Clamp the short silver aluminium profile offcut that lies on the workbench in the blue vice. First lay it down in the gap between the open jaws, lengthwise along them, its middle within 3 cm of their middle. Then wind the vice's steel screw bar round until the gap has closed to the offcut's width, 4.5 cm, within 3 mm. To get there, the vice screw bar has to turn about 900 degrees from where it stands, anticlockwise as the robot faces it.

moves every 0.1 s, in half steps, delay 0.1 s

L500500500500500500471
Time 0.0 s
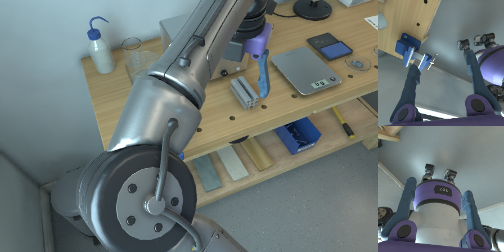C553 R611608286500600500592500462100e685573261 L519598346500600500592500462100e486563276

L502504505502498501500
L505512513503496499500
L511526526506490500500
L519542543511484500500
L525554554513480499500
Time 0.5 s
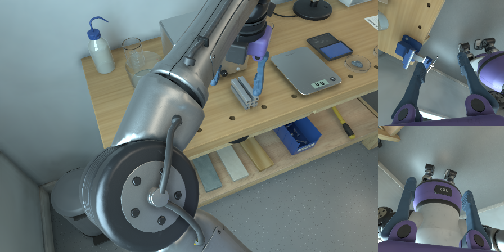C553 R611608286500600500592500462100e685573261 L522604352500600505595502469071e487563279

L528562562517478501500
L530566567519476501500
L530566567518476499500e513516540
L530564567518476499500e514518543
L528566568520476500500e523514542
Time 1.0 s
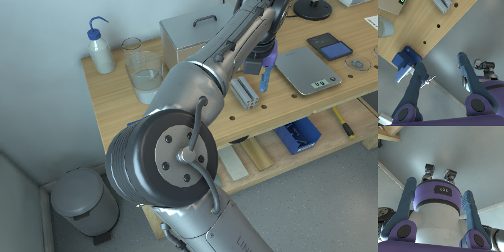C553 R611608286500600500592500462100e685573261 L530621370496598520600505492071e493565289

L530566567520476500500e522520546
L530564567520476500500e525524550
L529564569520476498500e528528551
L529566569520476500500e529536554
L528564566518476499500e533538555
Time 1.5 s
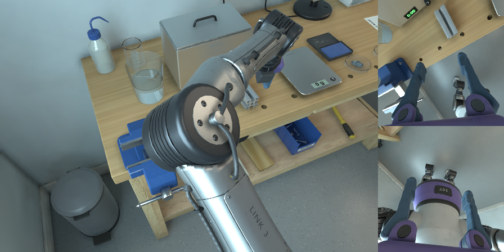C553 R611608286500600500592500462100e685573261 L538640389490593535599505516071e501572304

L528564566518476499500e536540552
L527562564520476500500e544538549
L525556558518478499500e542538544
L520542545513484499500e532534533
L512526529509490499500
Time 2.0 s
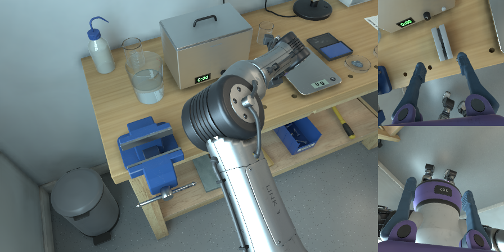C553 R611608286500600500592500462100e685573261 L545656404482588544593501536071e512583316

L506512516506496500500
hold
hold
hold
hold
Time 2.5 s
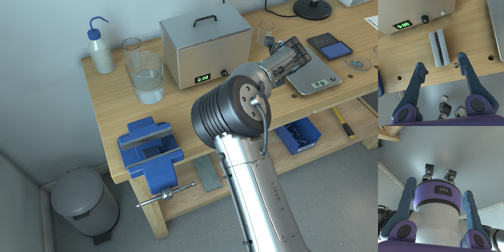C553 R611608286500600500592500462100e685573261 L546657406481587546593500538071e514584318

L498510504
L494524508
L491542516
L489552521
L490554518
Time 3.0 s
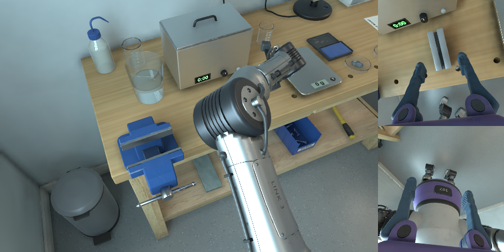C553 R611608286500600500592500462100e685573261 L544665409481587546593500538071e515589320

L494550515
L495546513
L495544511
L497534507
L498520504
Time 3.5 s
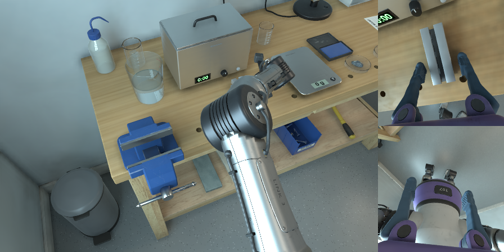C553 R611609286500600500592500462100e685573261 L543678413481587546593500538071e518596324

L499508502
hold
hold
L500500500500498500461
hold
hold
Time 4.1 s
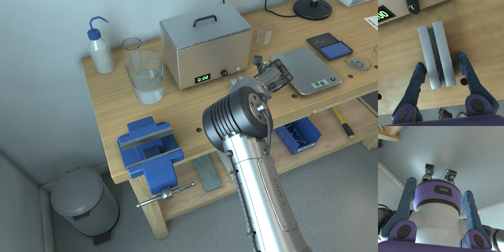C553 R611608286500600500592500462100e685573261 L543679413481586546592500538057e519596324

hold
hold
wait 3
L500490500
L499480497500502500500
L495468487500508500500
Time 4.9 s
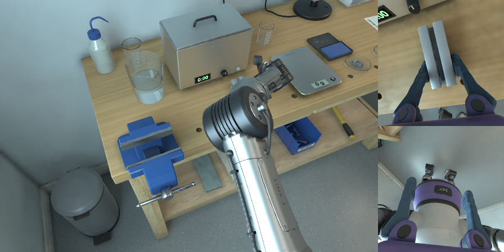C553 R611609286500600500592500462100e685573261 L542678413481587546592500538044e518595323

L489462474500514500500
L484462461500520500500
L483468454500522500500
L486478461500518500500
L492486477500512500500
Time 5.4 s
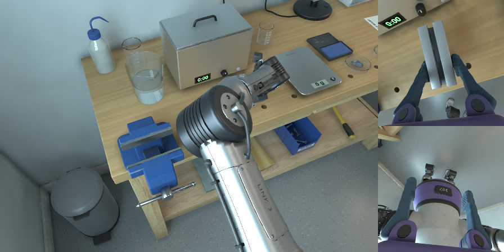C553 R611608286500600500592500462100e685573261 L539669404489586549597500523044e504588315

L496494490498506499500
hold
L500500500
hold
L500498500
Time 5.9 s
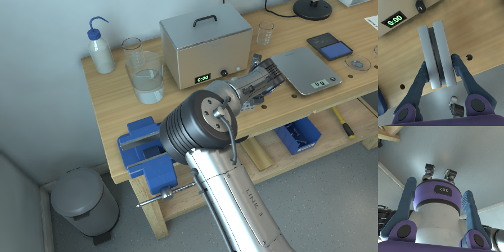C553 R611609286500600500592500462100e685573261 L538668402491587549598500519044e502588314

R500490500e500490500 L500488500e500488500
R500474500e500474500 L500472500e500472500
R501458498e500460500 L501458498e500460500
R501452498e498456499 L501450498e499456497
R500450500e498456499 L500450500e499456497
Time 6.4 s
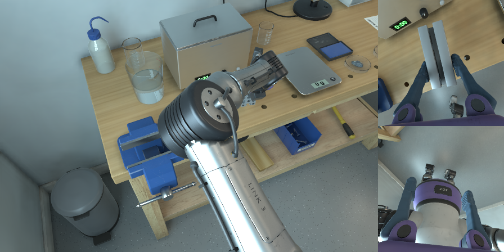C553 R611600286500600500592500462100e685566261 L538659402491587549598500519044e501580314

R500458500e498458499 L500458500e500458500
R500470500e502462501 L500470500e501462503
L500486500
hold
hold
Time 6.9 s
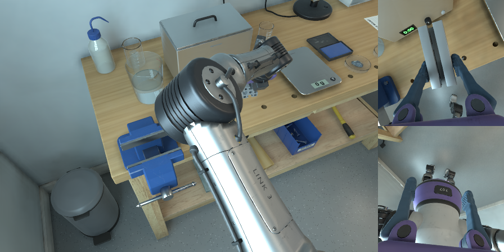C553 R611594286500600500592500462100e685559261 L538653402491587549598500519044e502573314

hold
hold
hold
L498498499
L492494499
L483490499502504501500
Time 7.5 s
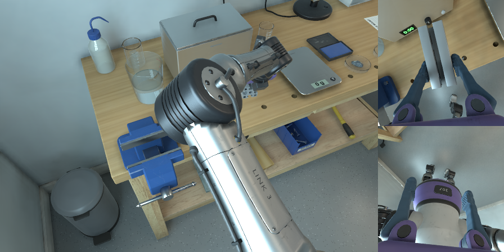C553 R611594286500600500592500462100e685559261 L538653402491587549598500519044e501573313

L473486497e482492486
L465482496500506500500e479488482
L458478495500508500500e473490478
L453474493500508500500e468492473
L447472491500508500500e466490468
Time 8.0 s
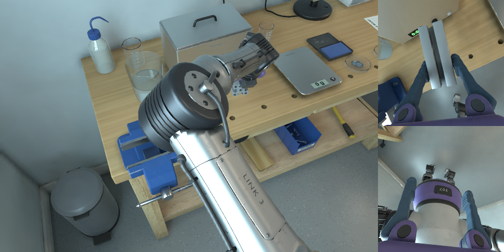C553 R611594286500600500592500462100e685558261 L528648401494586550599500513044e494571308

L442472488500508500500e465492465
L439470485499510502500e462494462
L440470483499512502500e461496459
L439470481500512500500e461498459
L440474479500512500500e463500458
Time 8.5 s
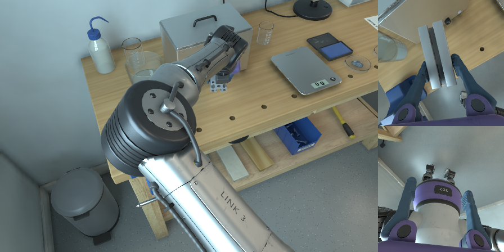C553 R611594286500600500592500462100e685558261 L512640397499587550600500503044e483570297

L440474477500512500500e466502457
L444476474499512502500e467504455
L446476473499512502500e470504459
L447478471499514502500e472502458
L448480469500516500500e475502457
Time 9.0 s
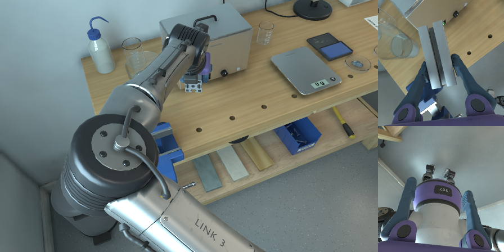C553 R611594286500600500592500462100e685558261 L496634390505587550600500491044e473571285

L449482467500516500500e479502458
L450484464499516502500e481500457
L448484458499518502500e482498455
L446484453500522500500e483496454
L444486448500528500500e485496453
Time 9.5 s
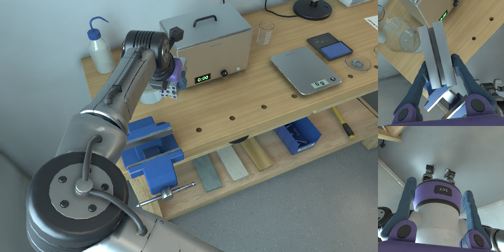C553 R611594286500600500592500462100e685558261 L482629380513586549596500473044e467572272

L446490442500532500500e489496454
L451494440499532502500e491496459
L457496443499532502500e493496465
L463500443497534501500e496496472
L469502446498534499500e499494478
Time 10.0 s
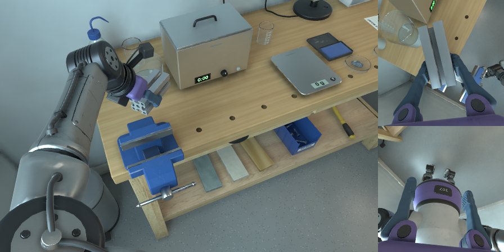C553 R611594286500600500592500462100e685558261 L468628364527586543584500446044e465571261

L475506450500534500500e499496482
L481508453500534500500e499496487
R500500500 L485508454500534500500e499496491
L489508459499532502500e500496496
L492510462499530502500e501498498
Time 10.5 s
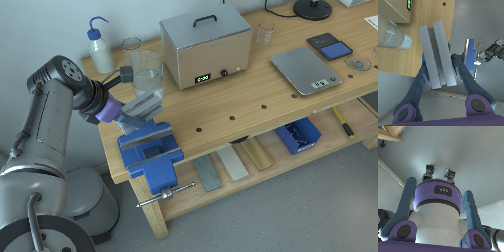C553 R611593286500600500592500462100e685558261 L462630351539586532562500422044e465570257

L496510468500528500500e502498501
L498508473498524499500e501500503
L499506478500520500500e499502502
L499506482500516500500e500502500
L501504487500512500500e499500502
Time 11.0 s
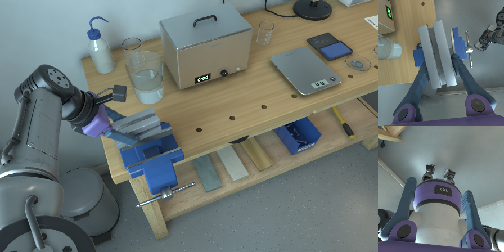C553 R611594286500600500592500462100e685559261 L462632343546586522542501409044e465570257

L500502494
L502500496500502500500
hold
hold
hold
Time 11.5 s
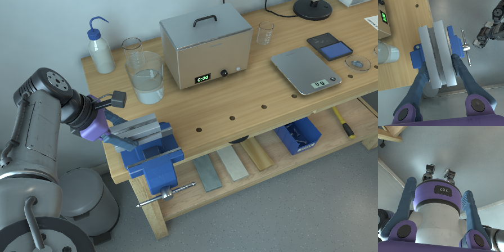C553 R611594286500600500592500462100e685558261 L462633342546586520538501408044e465570257

L494504504
L487512510e491524511
L477524518e483548519
L466532525e482558527
L462538527e487556536
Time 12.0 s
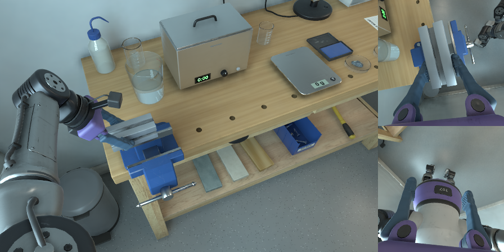C553 R611593286500600500592500462100e685558261 L457638345546586520538500408044e462579261

L465538526e493546543
L472532521500500500500
L481526514
L491520507
L497514501
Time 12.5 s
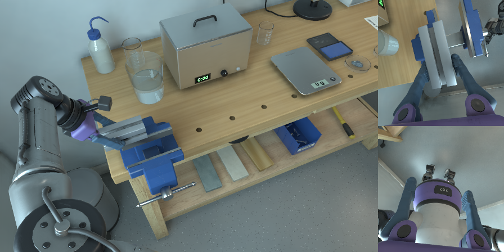C553 R611594286500600500592500462100e685558261 L450646350547586519538500408044e461588269

L500508500
L500506500500500500540
L500504500500500500540
L500502500500500500540
L500502500500500500538
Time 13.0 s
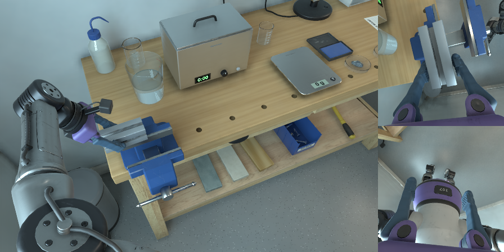C553 R611594286500600500592500462100e685558261 L450648350547586519538500408068e461588269

hold
hold
hold
hold
L494496498500498504500
L485492494502496510500
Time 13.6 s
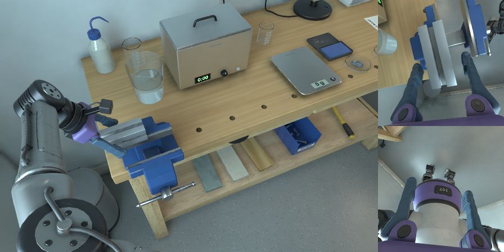C553 R611594286500600500592500462100e685558261 L450648350545587520539501408085e461588269

L472488488503492519500
L462484486504488526500
L461486485506486531500
L460494487507486534500
L461502490510488533500
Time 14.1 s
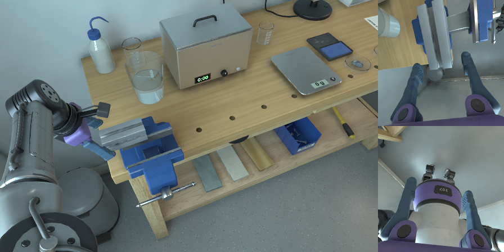C553 R611594286500600500592500462100e685558261 L440645347520594528546516413085e462578260

L466508494512490533500e512458472
L471510496513490531500e515458476
L476512494515492532500e516462478
L482510497520496530500e516464478
L487508499522498529500e517464481
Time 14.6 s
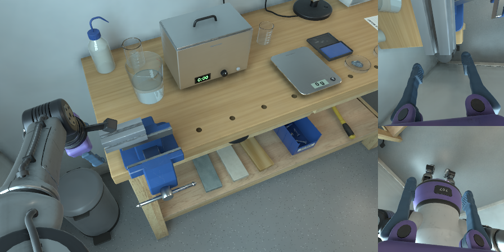C553 R611594286500600500592500462100e685558261 L432647346489590542544542421085e466567253

L492506499526498526500e519464486
L498504499527502522500
L500500500529504519500
L503500499532506516500
L504500500533508514500
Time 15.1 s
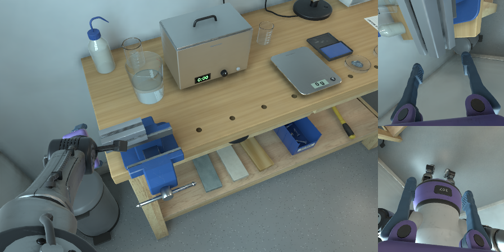C553 R611594286500600500592500462100e685558261 L432648345473572564532570436085e472557254

L506498500533510510500
L506496500534514508500
L504498500535516504500e473532471
L504498500532518502500
L508498501530520500500
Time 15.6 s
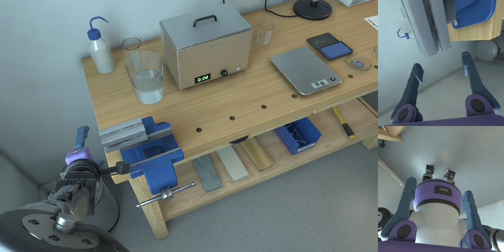C553 R611594286500600500592500462100e685558261 L433648345480546586520588457085e470560254

L508496501529522499500
L507498499527524498500
L507498499525526498500
L507498499523528497500
L507498499522530499500
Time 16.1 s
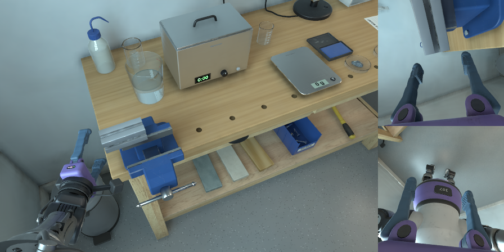C553 R611594286500600500592500462100e685558261 L435647345503523597514596477085e464570254

L507498499520530500500
L507498499518532499500
L507498499515532500500
L507500499515532500500
L505500498514534502500
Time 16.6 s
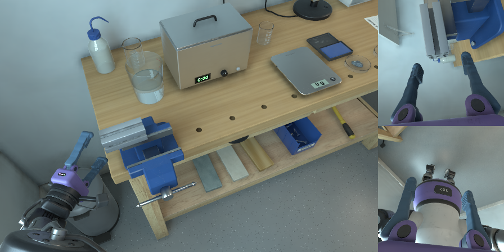C553 R611594286500600500592500462100e685558261 L437647344533507594509599490085e461582261

L504498500514534504500
L504498500511534505500
L505500498510532507500
L503500497510528507500
L503500499507522505500
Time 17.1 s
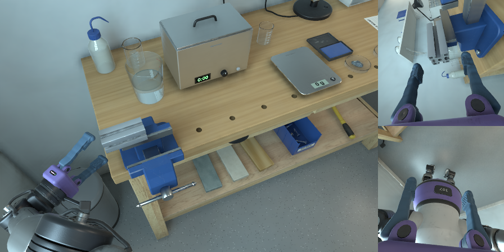C553 R611594286500600500592500462100e685558261 L439646343560500580502600498085e460596270

L502500501503514503500
L502498501
L501498498502500501500
L500500500
hold
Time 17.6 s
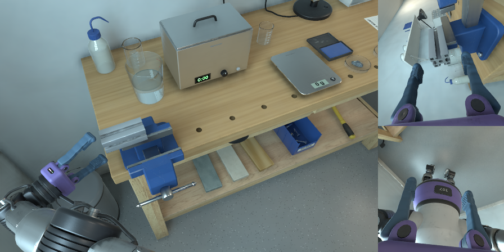C553 R611594286500600500592500462100e685558261 L439646343565500576500600500085e460599272

hold
hold
L509500510
L518498523
L524498530
L525498528
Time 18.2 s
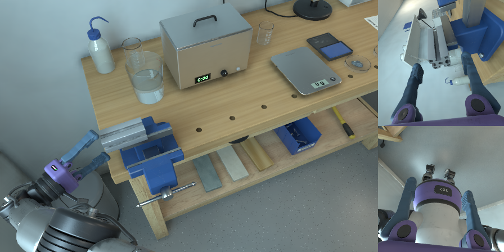C553 R611594286500600500592500462100e685558261 L442646347565500576500600500085e460597272

L519500521
L512500514
hold
L501500503
L500500500
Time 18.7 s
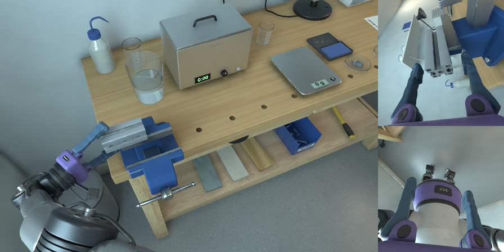C553 R611594286500600500592500462100e685558261 L445646351565500576500600500085e460597271

L500500500500502500460
L500500500500502500460
L500500500500500500460
L500500500500500500471
hold
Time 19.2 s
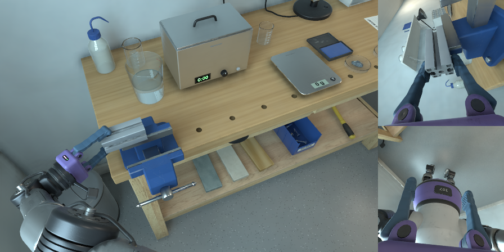C553 R611594286500600500592500462100e685558261 L445646351565500576500600500044e460597272

hold
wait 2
L500492500
L503484499
L518480493500498500500
L539486486
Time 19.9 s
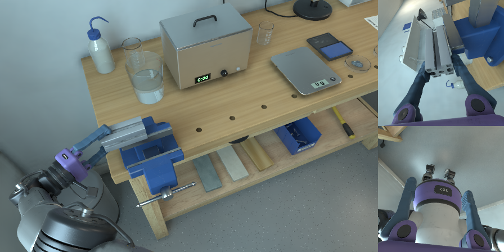C553 R611594286500600500592500462100e685558261 L447644350565500576500600500044e460593269

L554492480
L566504478
L565518484
L559534495
L524546499
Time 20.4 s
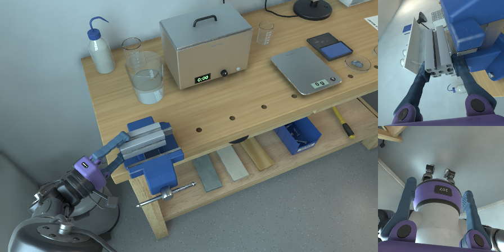C553 R612594286500600500592500462100e685558261 L461646346565500576500600500044e460586264

L503556497
L498554499
L501548503
L502536501
L498524499
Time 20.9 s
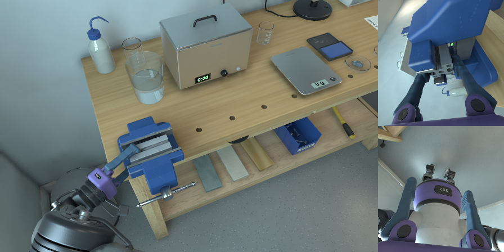C553 R611594286500600500592500462100e685558261 L461660345565500576500600500044e460596270

L498512499
L500508500500500500518
hold
hold
hold
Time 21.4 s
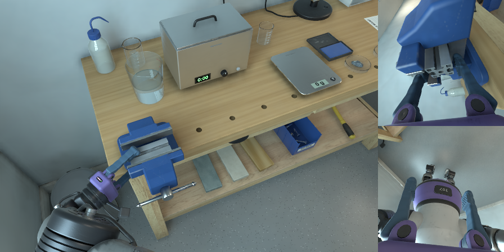C553 R611594286500600500592500462100e685558261 L461662345565500576500600500062e460597271

hold
hold
L495500491
L486500481
L474500469
L469500461500498500500
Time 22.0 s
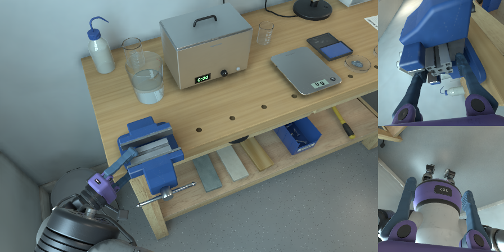C553 R611594286500600500592500462100e685558261 L459662343565500576500600500062e460597271

L473500460500492500500
L485498463500484500460
L501498468500476500460
L512500472500468500460
L522500468500468500460
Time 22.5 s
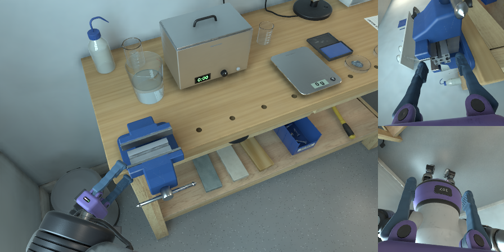C553 R611594286500600500592500462100e685558261 L454661333552500585500600500051e460590266

L526502470500466500460
L527502472499466502500
L531504474499466502500
L520498474502464501500
L518500473500464500500
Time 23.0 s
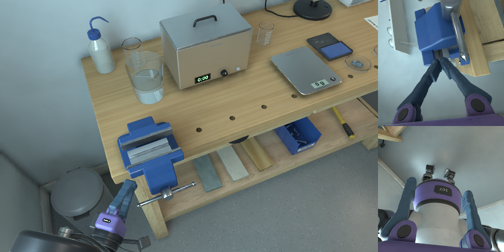C553 R611594286500600500592500462100e685558261 L460661325520500598500600500000e460583259

L518500473500464500500
L521500476500464500500
L526504489500466500500
L529508499500468500500
L526510505500476500500
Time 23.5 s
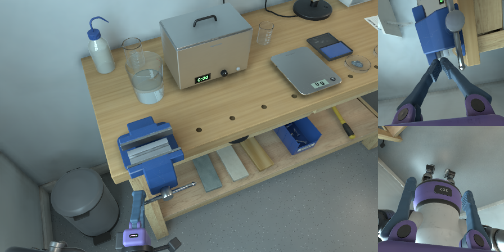C553 R611594286500600500592500462100e685558261 L466662320485500599500600500000e460584257

L521508507500484500500
L511504505500492500500
hold
hold
L496510500
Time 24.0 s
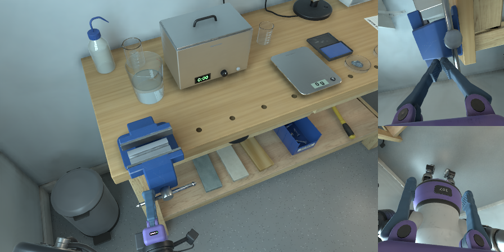C553 R611594286500600500592500462100e685558261 L470663321475501597500600499000e459587259

L492522499
L490538498
L492552499
L501570503e509564567
L515578511e517574577
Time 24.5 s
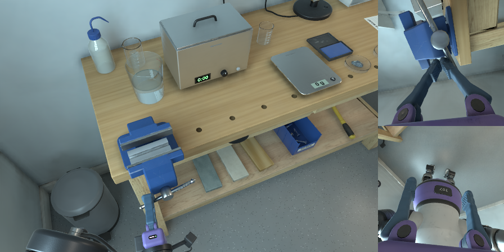C553 R612593286500600500592500462100e685558261 L468672320475499597500600501000e460597269

L536570517
L553550523
L567528526
L574510531498500499500
L574486531
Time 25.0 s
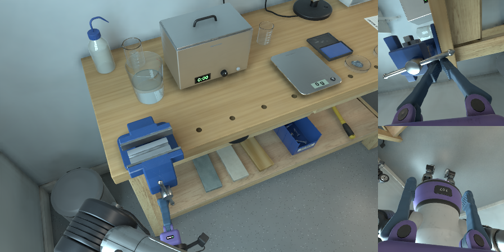C553 R611594286500600500592500462100e685558261 L480685326474500597500600500000e464612281

L566462528
L552440522
L532428516
L508424508
L489420500
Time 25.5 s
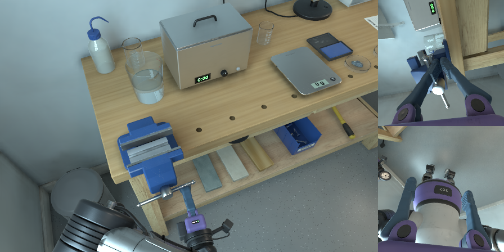C553 R611594286500600500592500462100e685558261 L492672331474501597501600499000e461603275

L466430488
L448446480
L434468476
L426488471
L426512469
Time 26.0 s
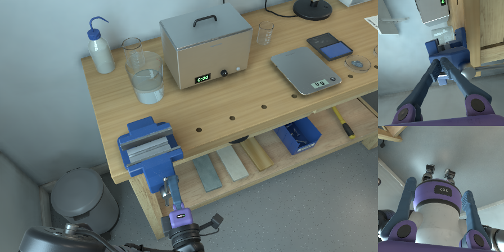C553 R611594286500600500592500462100e685558261 L481659327476501597501600499000e460586261

L426536469
L438558476
L458572487
L486578498
L507582505
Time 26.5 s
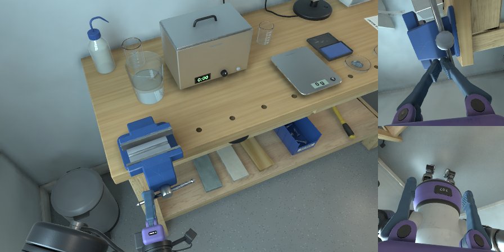C553 R611593286500600500592500462100e685558261 L468670322475499597500600501000e460596269

L528574516
L547560522
L564540527
L572518530
L574494531
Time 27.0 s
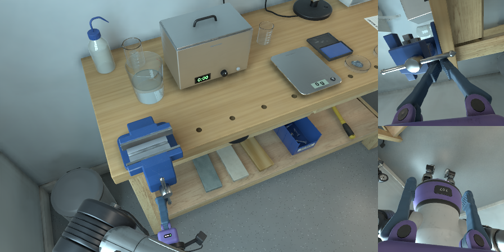C553 R611594286500600500592500462100e685558261 L478684327474499597500600501000e464611280

L570472530
L559446525
L539432516
L514424508
L493420501
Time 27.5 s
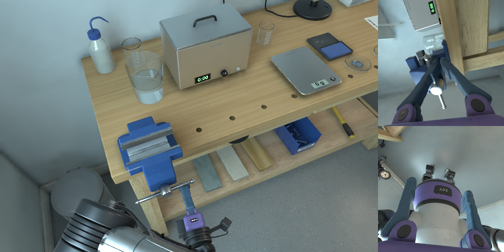C553 R611594286500600500592500462100e685558261 L492673332475501597501600499000e461604275

L471426492
L453440482
L438462476
L429482472
L426506471
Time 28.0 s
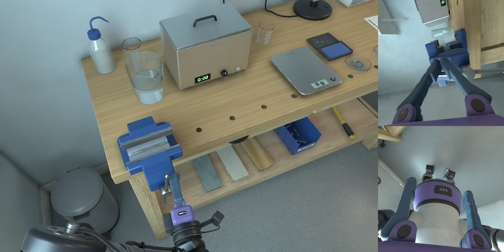C553 R611594286500600500592500462100e685558261 L482659329476501597501600499000e460587261

L426528469
L433552474
L451570483
L476580494
L497582501
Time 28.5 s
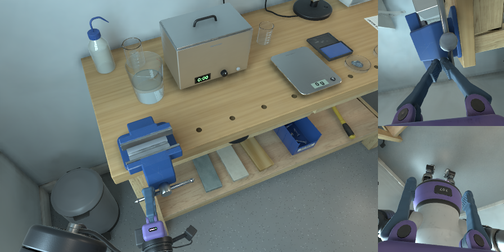C553 R611593286500600500592500462100e685558261 L468669323476499597500600501000e460595268

L521578511
L542564520
L560544528
L570526530
L574502531
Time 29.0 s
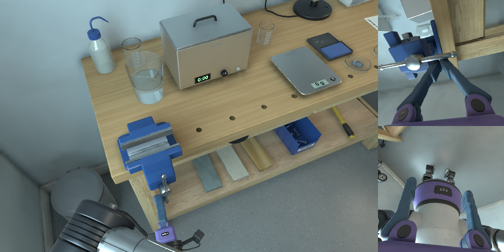C553 R611594286500600500592500462100e685558261 L476684327474499597500600501000e463610280

L572480530
L563454527
L544436519
L521426511
L500422504
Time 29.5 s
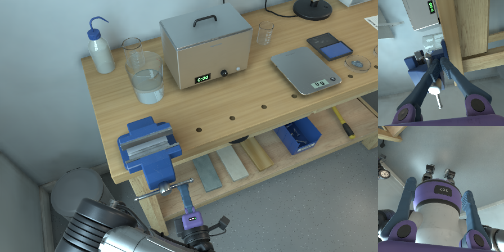C553 R611594286500600500592500462100e685558261 L491675333474501597500600499000e462605276

L478424495
L459436485
L450454481
L448474480
L455488483
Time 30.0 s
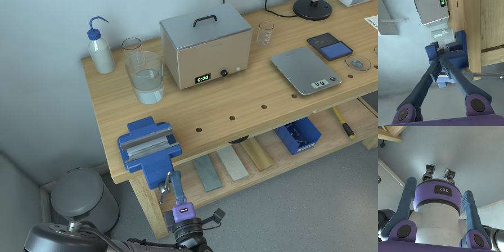C553 R611594286500600500592500462100e685558261 L483659331475501597501600499000e459588262

L463496484
L473502486
L476504490
hold
hold
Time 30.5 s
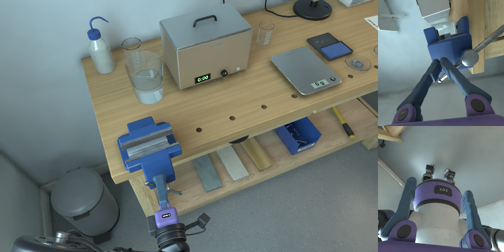C553 R611594286500600500592500462100e685558261 L476658328475500597500600500000e460585259

hold
L507500494
L516500483
L519500460
L513498438500500500540
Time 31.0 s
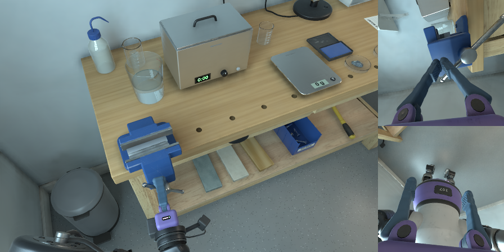C553 R611594286500600500592500462100e685558261 L478658325475500597500600500000e460585260

L505498426502500501540
L498500428502500501540
L496502444500500500540
L499502462500500500540
L499500482500500500537
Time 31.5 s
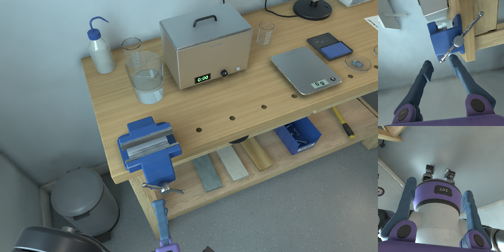C553 R611594286500600500592500462100e685558261 L478658307475501597500600499047e460585262

hold
L500500500
hold
hold
hold
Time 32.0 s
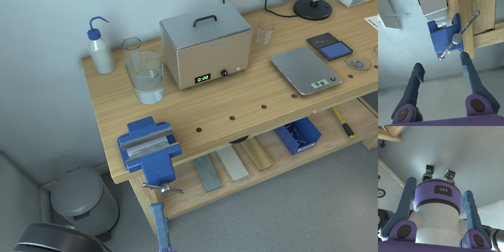C553 R611594286500600500592500462100e685558261 L478658306475500597500600500080e460585262

hold
hold
hold
hold
hold
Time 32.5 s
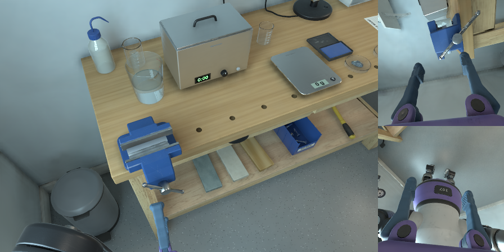C553 R611594286500600500592500462100e685558261 L478658306475500597500600500080e460585262

done
